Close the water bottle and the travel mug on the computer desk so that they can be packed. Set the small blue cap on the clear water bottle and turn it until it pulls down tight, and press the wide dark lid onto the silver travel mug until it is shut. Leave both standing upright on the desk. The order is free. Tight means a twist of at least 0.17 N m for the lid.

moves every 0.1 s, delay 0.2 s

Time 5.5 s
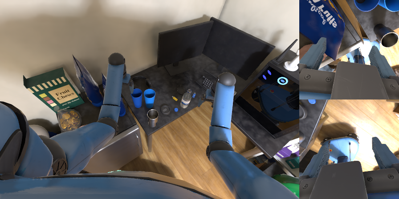C557 R588678355500600500598500478094e569637280 L463671380500600500598500478094e457638304

hold
R497499502500502500500 L506498497502501498500
R493499505500504500493 L517495494506503495500
R487498509501507500500 L530492489511505492500
R482497513501510499494 L541489485515506490500
R478497517501513499500 L548486482518507488500
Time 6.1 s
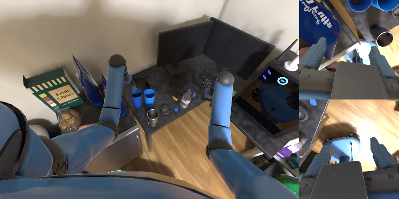C557 R586678357500600500596500474087e569637280 L468669378505600506597497475094e457639301

R475496520502515499493 L553485481520508487500
R473496522502516499500 L555486481521509487500
R471496524501517500494 L555486481521508488500
R471496525501517500500 L555486481522507488500
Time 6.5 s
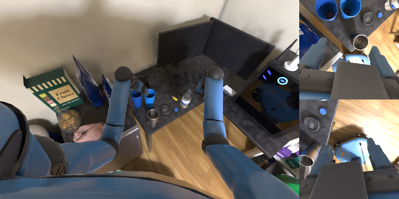C557 R576676365502600502589499454074e565634285 L490663371524592532592489462094e459646285

R472496525501517500494 L556486482523507488500
R473496525502516500500 L556486481523507489500
R474495524502516499496 L556487481524506490500
R477496521501514499500 L553488482523505490500
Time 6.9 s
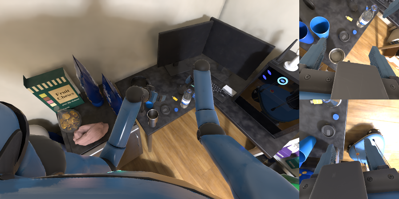C557 R562675377503600503572500431062e559625296 L518657361545567559584490447094e456651263

R481497518501511500500 L549489483521505491500
R486497515501509500500 L541491486518504493500
R490498510501506500500 L529494490513502495500
R495499506500504500500 L517497494507501497500
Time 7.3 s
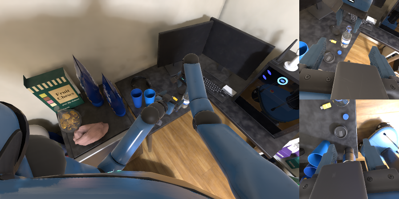C557 R553673386505600503558500418058e554617304 L539652354556540572580498440094e453651257

R498499502500501501497 L507499497503501499500
hold
R500500499500500500497 L500500500
R500500499500500500497
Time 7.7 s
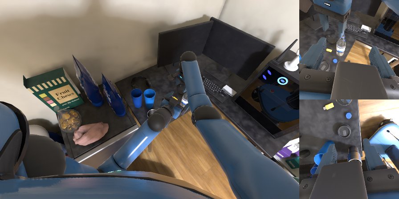C557 R552673387504600503555500417058e554614306 L543651352558534574579500439094e452651256

hold
hold
R500500500 L500500500
R500502500 L500503500
R500506500e500507500 L500507500e500507500
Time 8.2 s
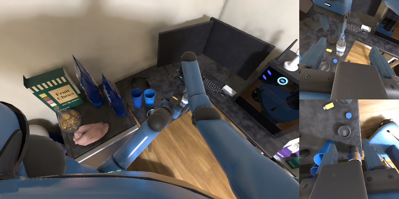C557 R552673387504600503555500417055e554615305 L543651353558534574579500439094e453651256

R500511500e500513500 L500511500e500513500
R500516500e500518500 L500515500e500518500
R500519500e500520500 L500519500e500520500
R500523500e500521500 L500523500e499521499
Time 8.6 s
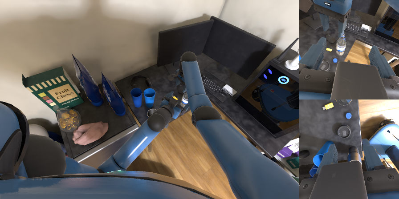C557 R552673387504600503555500417055e554616306 L543651353558534574579500439094e453652256

R500526500e500520500 L500526500e499520499
R500523500e500520500 L500523499e499520499
R500519500e500521500 L500520499e500520500
R500520500e500521500 L500520500e500521500
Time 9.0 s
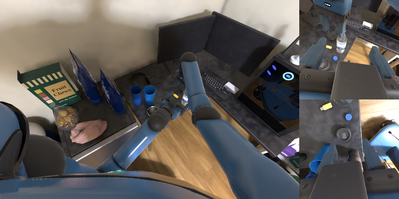C557 R552675387504600503555500417055e554615305 L543653353558534574579500439094e452651256

R500522500e500521500 L500521500e500521500
R500520500e499521500 L500519500e500521500
R500519500e499521500 L500520500e500521500
R500520499e500521500 L500521500e500521500
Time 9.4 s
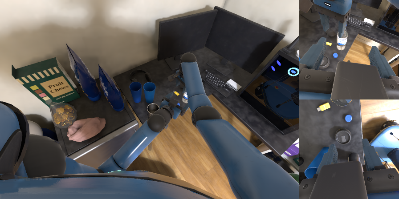C557 R552675387504600503555500417055e554616306 L543653353558534574579500439094e452652256

R500520499e500521500 L500520500e500520500
R500520500e500520500 L500520499e500520500
R500520500e499520500 L500519499e500520500
R500520500e499520500 L500520500e500520500
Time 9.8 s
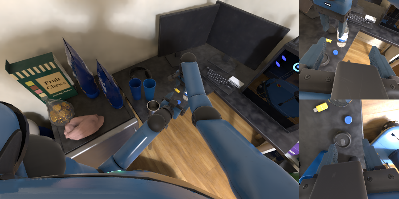C557 R552675387504600503555500417055e554615305 L543653353558534574579500439094e452651256

R500519500e499520500 L500519500e500520500
R500519500e499520500 L500520500e500520500
R500520500e499520500 L500520500e500520500
R500520500e499520500 L500520500e500520500
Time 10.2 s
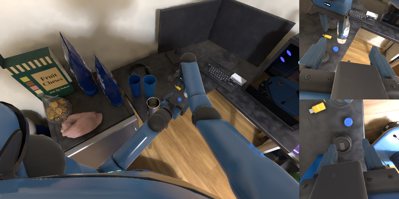C557 R552675387504600503555500417055e554616305 L543653353558534574579500439094e452652256

R500519500e499521500 L500519500e500520500
R500519500e499521500 L500520500e500521500
R500520499e499521500 L500519500e500521500
R500520499e499521500 L500520500e500520500
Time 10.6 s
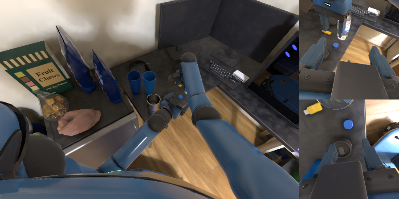C557 R552675387504600503555500417055e554616306 L543653353558534574579500439094e452652256

R500520500e499520500 L500520499e500520500
R500519500e499520500 L500519499e500520500
R500516500e499520500 L500516500e500520500
R500513500e499520500 L500513500e501519501
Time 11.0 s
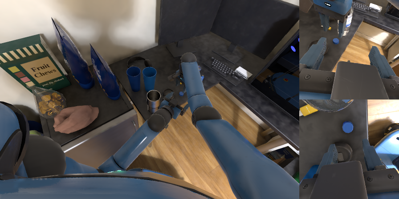C557 R552675387504600503555500417055e554615305 L543653353558534574579500439094e452651256

R500508500e499513500 L500509500e501513500
R500503500
hold
R500501499
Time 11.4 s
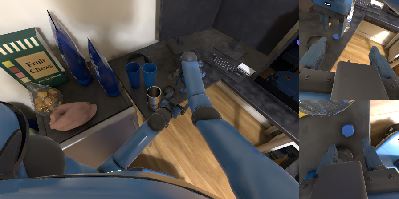C557 R552673387504600503555500417055e554615305 L543651353558534574579500439094e453651256

hold
hold
R503508502500500500497
R507517504500500500495
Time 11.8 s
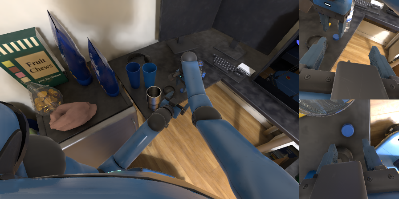C557 R552673387504600503555500417055e554615306 L543651353558534574579500439094e453651256

R508521505
R507522505
R505519503
R503515501
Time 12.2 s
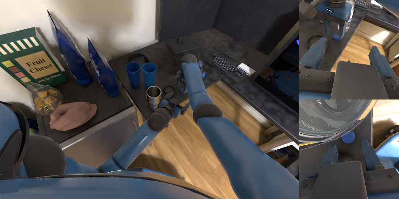C557 R554681389504600502555500417050e555610309 L543651353558534574579500439094e453651256

hold
R500502500
hold
R500500500500500500476
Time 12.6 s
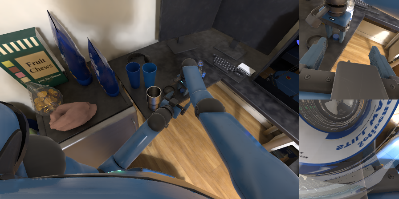C557 R556686389504600503555500417050e556608310 L543651353558534574579500439094e453651256

hold
hold
hold
hold
hold
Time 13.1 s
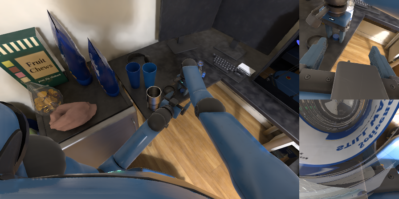C557 R556686389504600503555500417046e556608310 L543651353558534574579500439094e453651256

hold
hold
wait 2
R499489500
R498475500499499499500
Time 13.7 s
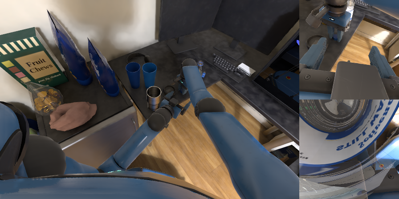C557 R556686389504600503555500417031e555608310 L543651353558534574579500439094e453651256

R497462499498498499500
R497451500497497500500
R497445500497494500500
R497443501497490500500
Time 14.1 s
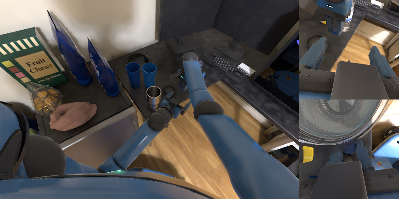C557 R555673389505600501557499418031e555610309 L543651353558534574579500439094e453651256

R497446502496478501500
R497450503496463502500
R498461505497453502500
R500472506498449502500
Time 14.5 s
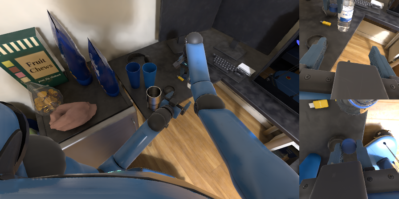C557 R553647390503600498582496443031e554603313 L543651353558534574579500439094e453651256

R500477506499448502500
R500478506500447502500
R500479505500447502500
R501480505499447502500
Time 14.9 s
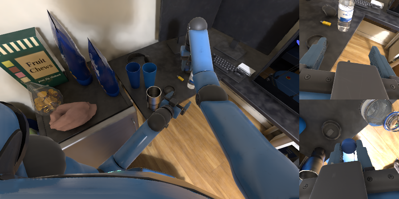C557 R553637393502600498600498509031e554597316 L543651353558534574579500439094e453651256

R503483505499447502500
R504486504500446502500 L500500501
R507490502500446502500 L505500507
R510494501500447502500 L511500515500499500500
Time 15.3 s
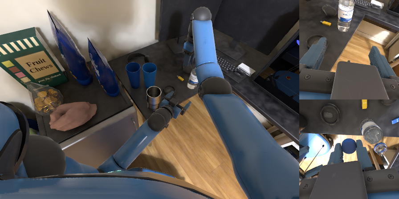C557 R554629395500600498562501578031e555590318 L543651353558534574579500439094e453651256

R513498501500447502500 L516501524500498500500
R514500500500447502500 L520501531500497500500
R514500499500449502500 L522501534
R512500499500454502500 L522501535500498500500
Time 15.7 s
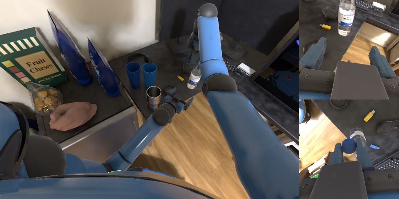C557 R559627395498600497475502597031e559587320 L550652363556534576581500441094e461651265

R509500500500465502500 L522501535500497500500
R506499500500476502500 L522501534500497500500
R503499500500487501500 L520502533500498500500
L519502531500498500500
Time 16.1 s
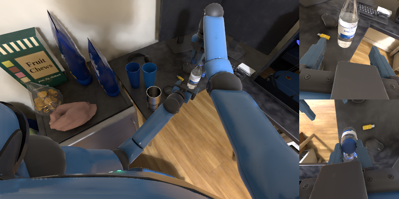C557 R563627395497600496428500570031e562586320 L560652379553534578583500444094e473647277

L515501525
L510500517
L504500508
hold
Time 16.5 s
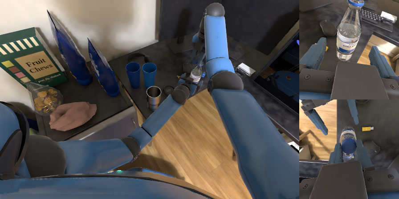C557 R564627395497600496426500567031e562586320 L566653389551534579584500445094e480642285

hold
hold
hold
L505503507500499500496
L509506515500499500492
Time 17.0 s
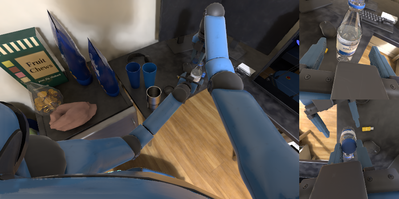C557 R564627395497600496426500567031e562586320 L567653391551534579584500445094e482641287

L512508519500500500500
L514509521500500500489
L514508521
L512508518500501500496
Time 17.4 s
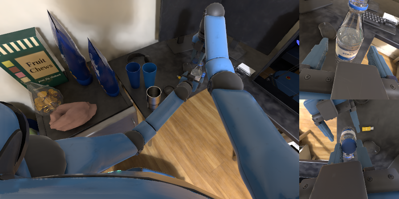C557 R564627395497600496426500567031e562586320 L571656397551534579584500446081e487636293

L510507515
L508505512
L504502507
L501501502
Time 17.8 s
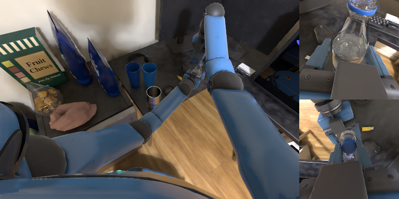C557 R564627395497600496426500567031e562586320 L575659404551534579584500445077e492630299

hold
L500499499500500500484
hold
hold
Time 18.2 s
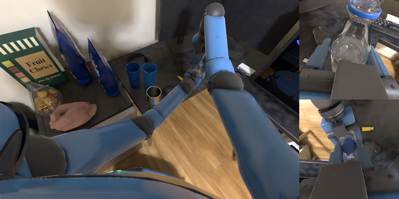C557 R564627395497600496426500567031e562586320 L577660406551534579584500445077e493628301

L500500500
hold
hold
hold
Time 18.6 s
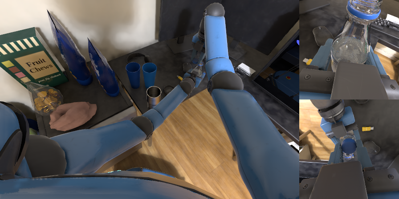C557 R564627395497600496426500567031e562586320 L577660406551534579584500445068e493628301

L500500500500500500504
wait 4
L497495498
L493491496
L488490493
L482493488
L480497486
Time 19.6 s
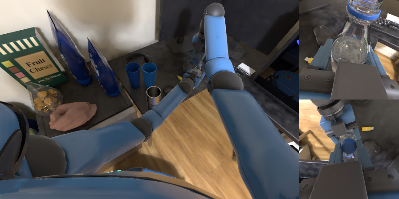C557 R564627395497600496426500567031e562586320 L575659405551534579584500445068e492630300

L483499488
L490503493
L495506497
L499504499
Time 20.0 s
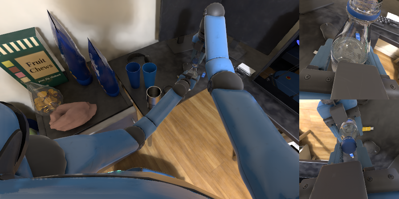C557 R564627395497600496426500567031e562586320 L567658400551534579584500445068e485637293

hold
hold
hold
R500505499
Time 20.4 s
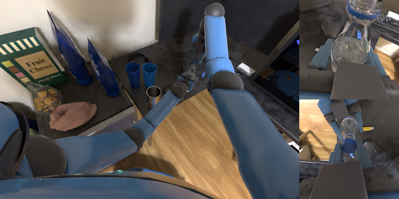C557 R564627395497600496426500567031e562586320 L566660400551534579584500445068e484638293

R500511499
R500512499
R500510500
R500508500
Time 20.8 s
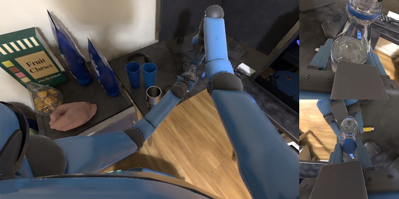C557 R564629395497600496426500567031e562587319 L566660400551534579584500445068e484638293

R500506499
R500506499
R500505500
R500503500
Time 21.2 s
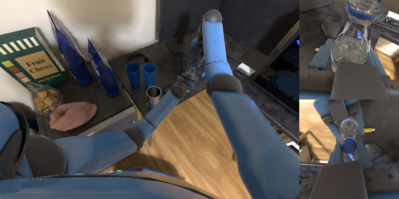C557 R564633395497600496426500567031e562588319 L566660400551534579584500445068e484638293

hold
hold
R500502499500510500500
R500502499500522500500
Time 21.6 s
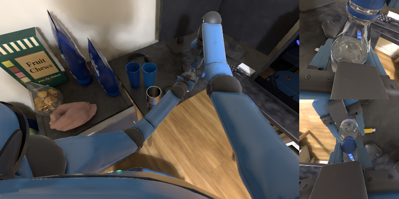C557 R564634395497600496426500567031e562589319 L566660400551534579584500445068e484638293

R500502499500533500500
R500502498500541500500
R500502498500548500500
R500502498500552500500
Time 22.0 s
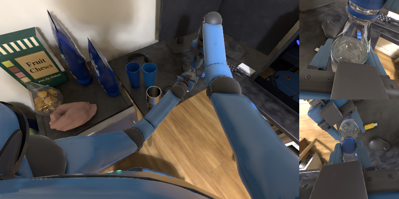C557 R564634395495600498456500590031e562592318 L566660400551534579584500445068e484638293

R500503498500554500500
R500503498500554500500
R499503498499554500500
R499503498499555500500
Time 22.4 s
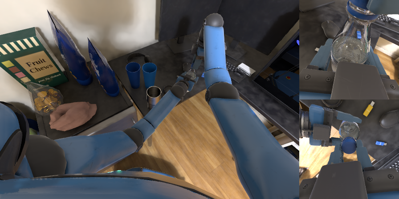C557 R564634395495600502522500598031e562596316 L566660400551534579584500445068e484638293

R499502498500555500500
R498502498500554500500
R498502499499554500500
R498502499499554501500
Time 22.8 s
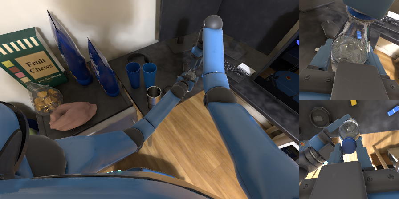C557 R564635394497600505586500550031e562599315 L566660400551534579584500445067e484638293

R498502500500554501500
R498502500500555500500
R498502500500555500500
R499502500500554501500
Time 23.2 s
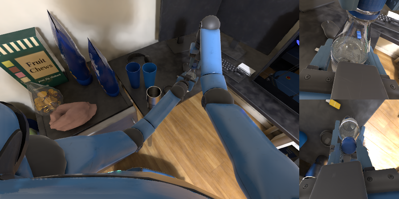C557 R563635394502600505592500462031e559599315 L566660400551534579584500445067e484638293

R499502501500554501500
R499502501499554500500
R499502501499551500500
R499502501500547500500
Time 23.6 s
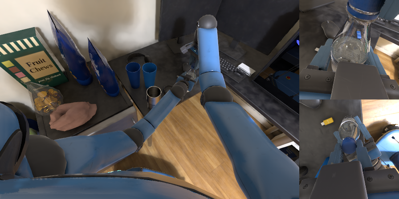C557 R563635394504600503544501410031e559598316 L566660400551534579584500445067e484638293

R500502500500540500500
R500502500500533500500
R500502500499526500500
R500502500499520500500
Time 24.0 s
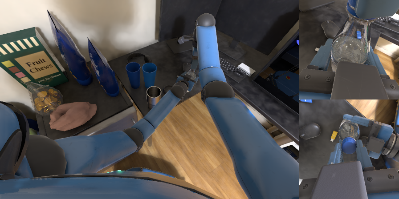C557 R562635395505600500476501403031e559593317 L566660400552534579584500445067e484638293

R499502499500518500500 L499500499500499500500
R499502499500518501500
R500502500500518501500 L500500500
R500502500500518500500
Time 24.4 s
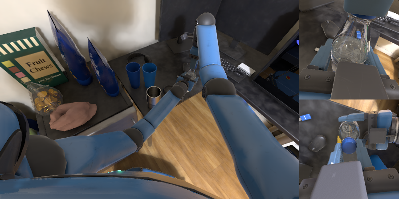C557 R563635395505600498446501416031e559591318 L566660399552534579584500445067e484638293

R500502500499518500500
R500502500499518500500
R500502499500517500500
R500502499500514501500
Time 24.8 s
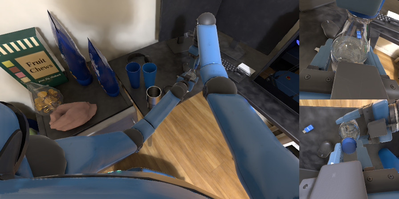C557 R563635396504600497426501432031e559590319 L566660399552534579584500445067e484638293

R500502499500509501500 L499500502499499500504
hold
L500499502500499500500
hold
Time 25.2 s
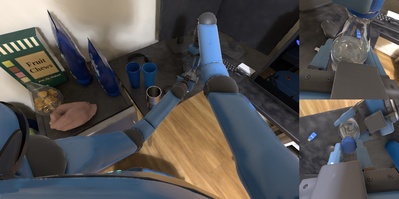C557 R563635396503600497415500447031e559589319 L566660399552534579584500445067e484638292

hold
hold
hold
R500502499499508500500
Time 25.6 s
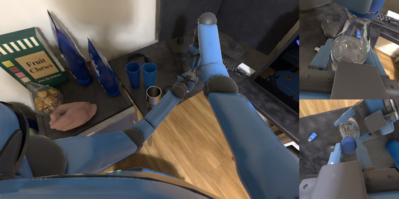C557 R563635396503600497415500447030e560589319 L566660399552534579584500445067e484638292

R500502499499515500500
R500502499499517500500
R500502499500516500500 L499500502
R500502500500510500500
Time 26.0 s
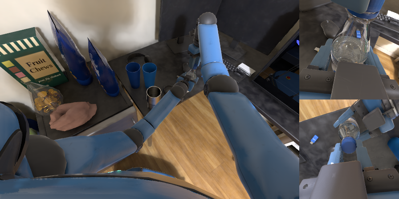C557 R563635396502600496410500456031e560589319 L566660399552534578583500445067e484638292

hold
hold
R500502499500504500492
R500502499500505500500
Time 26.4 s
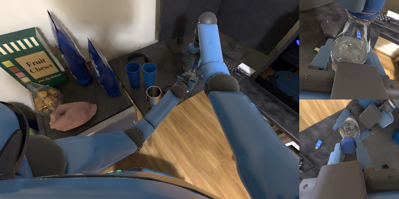C557 R563635396502600495405500469031e560588320 L566660399552534578583500445066e484638293

R500502499499507500500
R500502499499509500500
R500502499500510500500
R500502500500510500500
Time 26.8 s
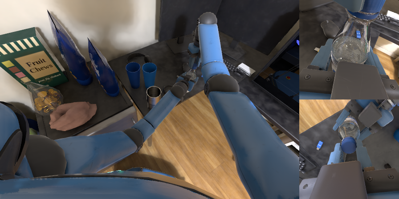C557 R563635396502600495404501474030e560588320 L566660399552534578583500445066e484638293

R500501500499508501500
hold
R499501499500502500500
R499501499
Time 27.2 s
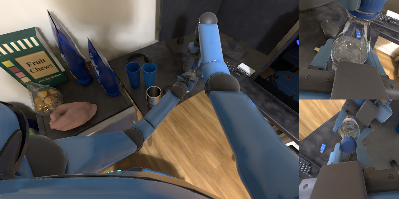C557 R563635396501600495401500484031e560587320 L566660399552534578583500444066e484638293

hold
L500499500500500500500
hold
hold
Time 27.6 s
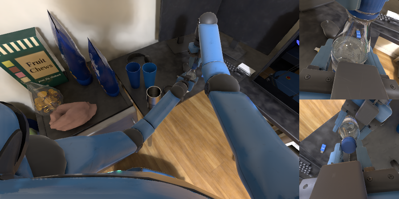C557 R563635396501600495401501484030e560588320 L566660399552534578583500445066e484638293

hold
L500499500500500500500
hold
hold
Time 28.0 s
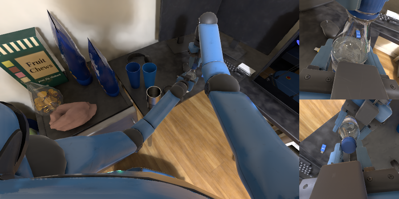C557 R563635396501600495401501485030e560588319 L566660399553534578583500444066e483638292

hold
R500501499500501500513 L500499500500499500512
hold
hold
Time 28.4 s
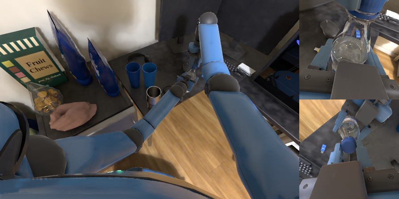C557 R563635396501600495401501485030e560588319 L566660399553534578583500444066e483638292

hold
hold
hold
hold
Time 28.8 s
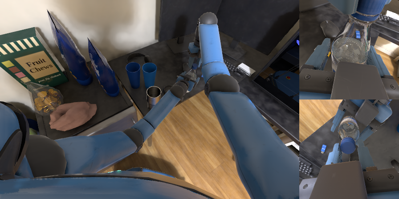C557 R563635395501600495401501486043e560588319 L566659399552534578583500444078e484638292

hold
hold
R500500500 L499500498500500500504
L494497492500499500500
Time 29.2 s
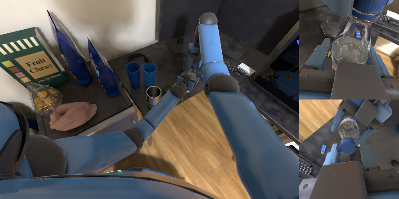C557 R563636395501600495401501486043e560588319 L566659399552534578583500444078e484638292

L488493484500498500511
L480486475
L473480470499499500507
L467473481497499501500
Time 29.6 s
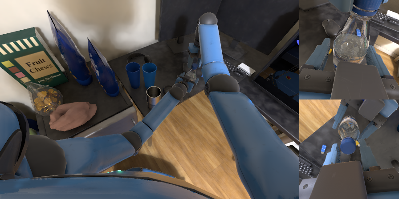C557 R563636395501600495401500486043e560588319 L562657394551535579584500446089e478642286

R499497500500500500506 L463468497495498502500
R500489501502499500500 L461465506493497503500
R499480502504496500512 L460465509492497503500
R495480501506482501500 L459465511493496503500
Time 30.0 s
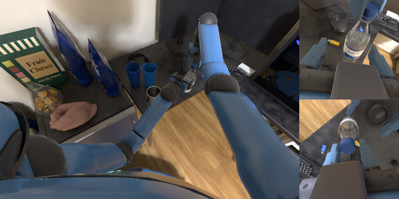C557 R563634396501600495401501486043e560589319 L548645388548540578585498448090e472645282

R491484500508467500507 L458467512494496503500
R488490500508459499500 L456470514495496503500
R487494501508457498504 L454473517495496503500
R487497500508456496500 L452477519496496503500
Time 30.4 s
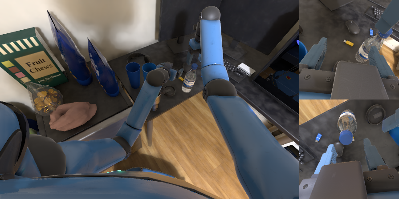C557 R561627396501600505408502460060e559594317 L532632391543549576588497452090e471644287

R488498500508456495505 L452481520497496503500
R488500499508457494500 L454485520498496503500
R487504498508457492504 L457487519499496502500
R487510496508457491500 L466491515499497502500
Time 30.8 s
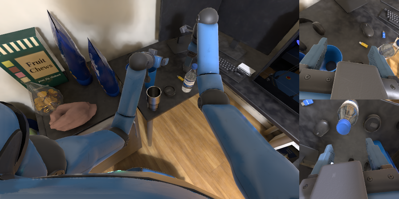C557 R555625396498598519461517410069e556604313 L508621400536556575591498458090e467639299

R487516495507457490505 L477495510499498501500
R487523493507457489500 L489498505
R486529491507457488505
R485537489507458487500
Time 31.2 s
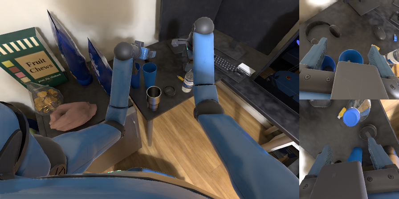C557 R549631394497596529527529408078e554614306 L496618406532557575592499461090e463638303

R485542487506458486505
R485546486506458485500
R485548486506459485504
R485547485506461484500
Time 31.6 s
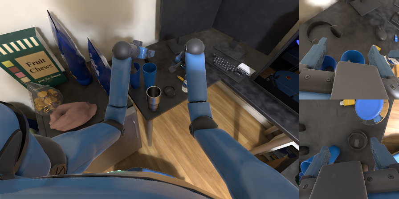C557 R542648389495593536582525448088e552627294 L495618406532557575592499461090e463638303

R487543486506464485500
R489534489504472489500
R493523493503481492500
R496511497502490496500
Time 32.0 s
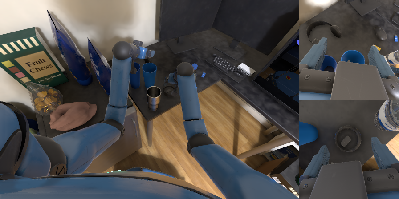C557 R537666384494591540600508497092e551635284 L495618406532557576592499461090e463638303

hold
R500500500
hold
R500501500
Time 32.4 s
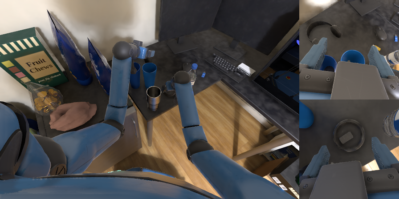C557 R535672382493591542599500516092e550637281 L495618406532557576592500461090e463638303

R499507505
R499514510
R499518511
R499518510
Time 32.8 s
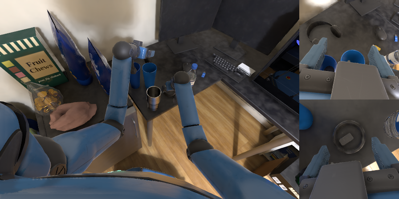C557 R535675384493591542599500515092e550637281 L495618406532557576592500461090e463638303

R498515509
R499513507
R499507503
hold
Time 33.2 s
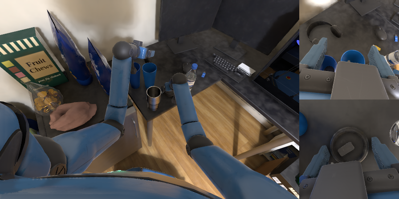C557 R534682388493591542599500515092e550635284 L495618406532557576592500461090e463638303

hold
R500500500500500500460
R500500500500500500460
R500499500500500500460
hold
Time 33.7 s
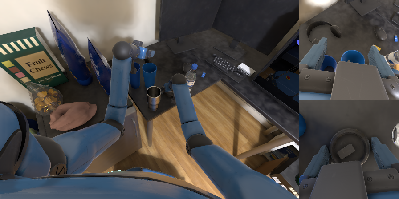C557 R534684389493591542599500515092e550634285 L495618406532557576592500461090e463638303

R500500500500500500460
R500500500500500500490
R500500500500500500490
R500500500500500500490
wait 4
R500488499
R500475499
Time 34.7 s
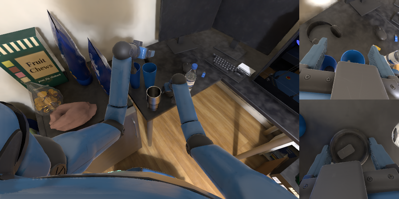C557 R534684389493591542599500515080e550634285 L495618406532557576592500461090e463638303

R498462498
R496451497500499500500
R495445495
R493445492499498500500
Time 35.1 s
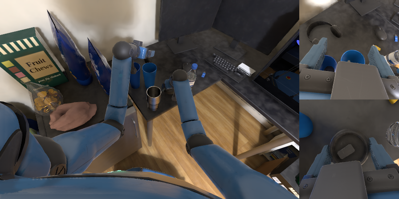C557 R534674388493591542599500515082e549634286 L495618406532557576592500461090e463638303

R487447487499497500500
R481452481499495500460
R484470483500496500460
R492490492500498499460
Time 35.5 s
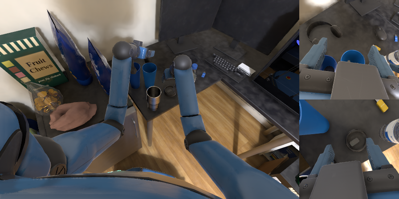C557 R530650384492591542598501518071e547631289 L495618406532557576592500461090e463638303

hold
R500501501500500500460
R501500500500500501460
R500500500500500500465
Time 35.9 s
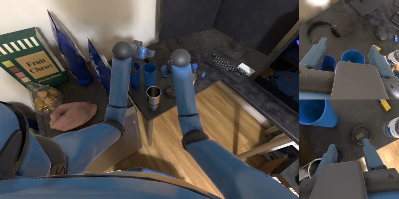C557 R526642380491591541598500522049e546630289 L495618406532557576592499461090e463638303

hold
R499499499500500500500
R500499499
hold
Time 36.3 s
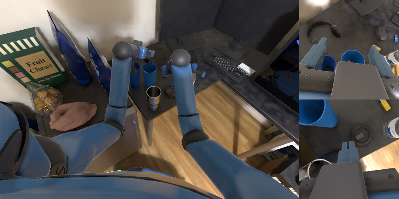C557 R526643380491591541598500522000e545630289 L495618406532557576592500461090e463638303

R501501500500500500517
R503509500500501500500
R507520501500502500540
R511533502500502500540
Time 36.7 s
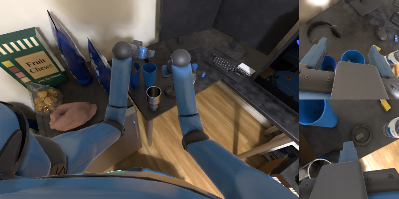C557 R526643380491591541598500522000e546631289 L495618406532557576592500461090e463638303

R515542502500503500540
R516545502500503500540
R515543502501503500540
R512533502501503500540
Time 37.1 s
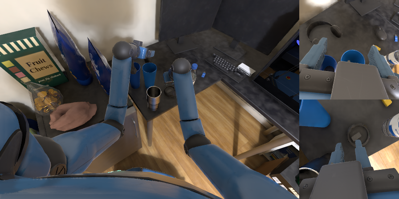C557 R530656381492591541598500519035e548634285 L495618406532557576592499461090e463638303

R508522501500502500530
R504511500
hold
hold
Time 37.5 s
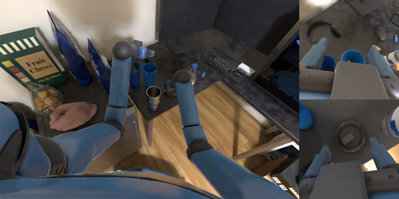C557 R536671382494591542599500515092e551637281 L495618406532557576592500461090e463638303

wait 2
R499508504
R499516509
R499518510
R499518509
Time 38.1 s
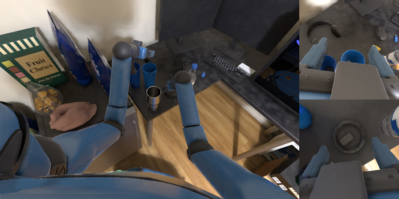C557 R536674383494591542599500515093e551637281 L495618406532557576592500461090e463638303

R499516509
R499512507
R499506503
hold
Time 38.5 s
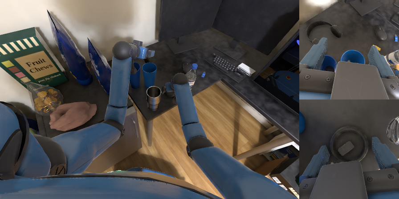C557 R535682387494591541599500515093e550635284 L495618406532557576592500461090e463638303

R500499500
R500500500500500500460
R500500500500500500460
R500499500500500500460
hold
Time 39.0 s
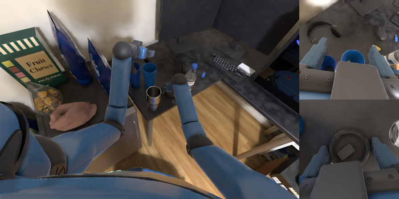C557 R535683388494591542599500515093e550635285 L495618406532557576592500461090e463638303

R500500500500500500460
R500500500500500500490
R500500500500500500490
R500500500500500500490
hold
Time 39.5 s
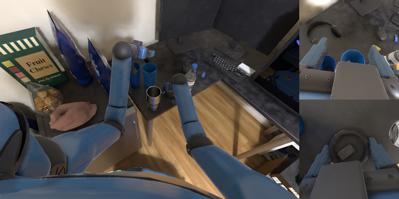C557 R535683388494591542599500515080e550634285 L495618406532557576592500461090e463638303

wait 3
R500488499
R500475499
R498462498
R496452497500499500500
R494445495
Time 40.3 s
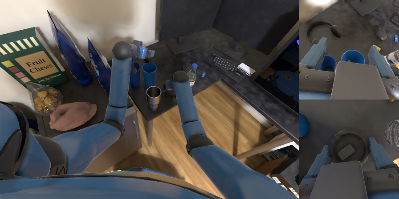C557 R535676388494591542599500515080e550634285 L495618406532557576592499461090e463638303

R491444492500498500500
R486447487500496500500
R480452481499495500500
R471464473499494500500
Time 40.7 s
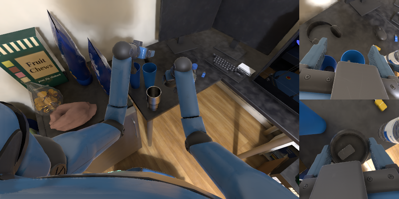C557 R532653385493590542598500517080e549632288 L495618406532557576592499461090e463638303

R464476466499492500500
R461489463500491500500
R463497465500491500500
R471501473500493500500
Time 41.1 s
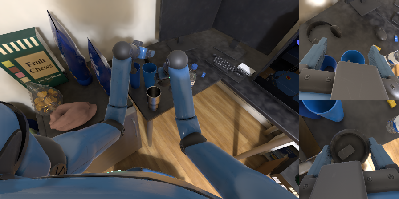C557 R519638372488591541596500527080e544632287 L495618406532557576592499461090e463638303

R481502482499495500500
R490501491
hold
hold
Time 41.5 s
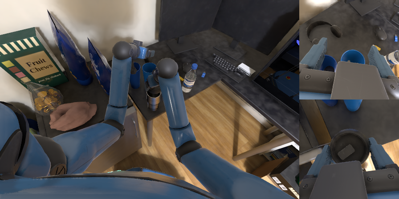C557 R508639362485591539593500536080e539635281 L495618406532557576592500461090e463638303

hold
R499505501507500503500
R499510502512500505500
R499511501511500504500
R500509500508500503500
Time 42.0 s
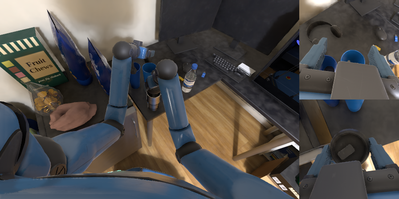C557 R507641362482588545593500536080e541639275 L495618406532557576592499461090e463638303

R500507499505500502500
R501505498
R501502496498500499500
R502501495495500498500
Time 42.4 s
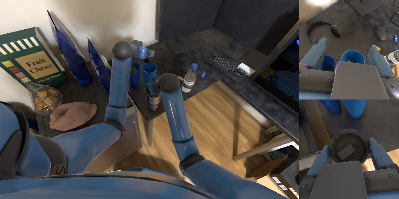C557 R507644362479582554593500536080e543642269 L495618406532557576592500461090e463638303

R501502497493500497500
R500504500490500496500
R499504502491500497500
R499503502494500498500
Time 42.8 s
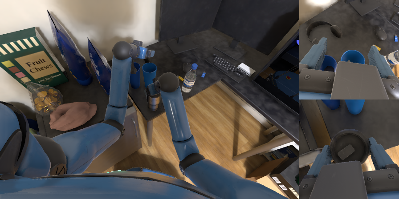C557 R508645361481585548593500536080e542641272 L495618406532557576592500461090e463638303

hold
R500500500499500499500
hold
hold
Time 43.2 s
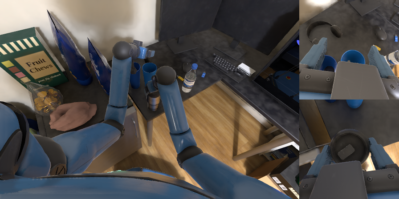C557 R507647361484590540593500536080e541638276 L495618406532557576592499461090e463638303

R500503500
R500508500
R500511500
R500514500
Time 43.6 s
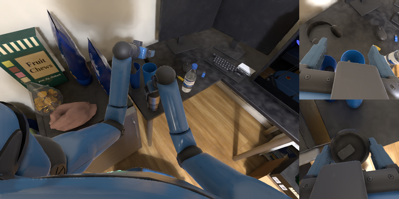C557 R507647362485590540593500536080e541638277 L495618406532557576592500461090e463638304

R500514500
hold
hold
hold
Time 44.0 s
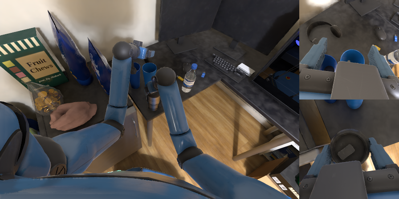C556 R507647362484590541593500536080e541639277 L495618406532557576592500461090e463638304

R500507500
R500502500498500499514
R500500500
hold
hold
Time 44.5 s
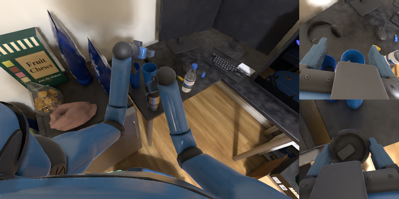C557 R507647362485590540593500536080e541638276 L495618406532557576592500461090e463638303

hold
hold
R500499500
R501492498
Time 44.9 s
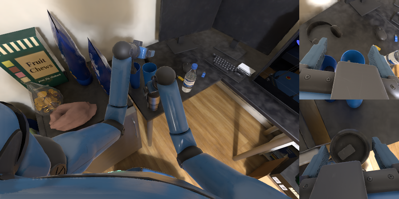C557 R507647362485591540593500536094e540638276 L495618406532557576592500461090e463638304

R502484495
R504476490502500501500
R506471485506500503500
R508476480511500505500
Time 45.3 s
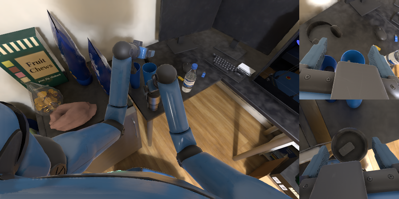C557 R508642360485590540593500536094e540638277 L495618406532557576592499461090e463638303

R509483477514500505500
R507488480513500505500
R505491486510499504500
hold
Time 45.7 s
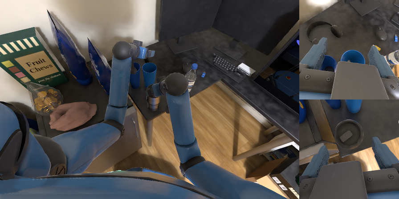C557 R512632350478580557593500536094e544644267 L495618406532557576592500461090e463638303

R500499499
hold
hold
hold
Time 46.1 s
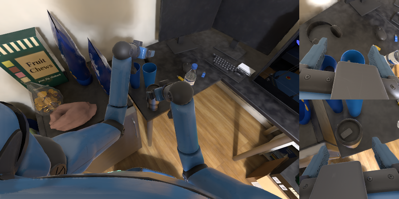C557 R512631349476577560593500537094e546645264 L495618406532557576592499461090e463638303

hold
hold
hold
hold
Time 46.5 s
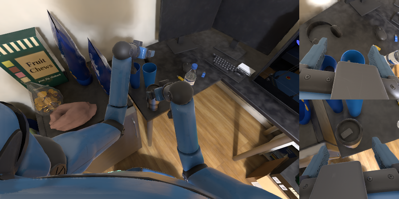C557 R512631349476577560593500537094e546645264 L495618406532557576592500461090e463638303

hold
hold
hold
hold
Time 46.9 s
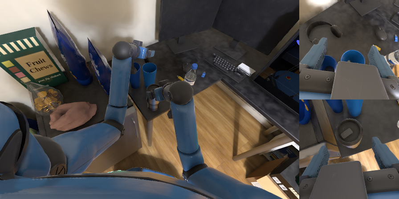C557 R512631349476577559593500537094e546645264 L495618406532557576592500461090e463638303

hold
hold
hold
hold
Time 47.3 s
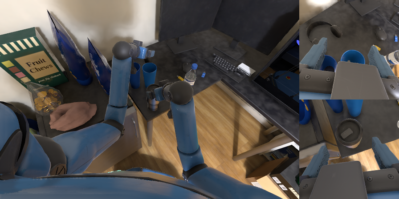C557 R512631349476577559593500537094e546645264 L495618406532557576592500461090e463638303

done
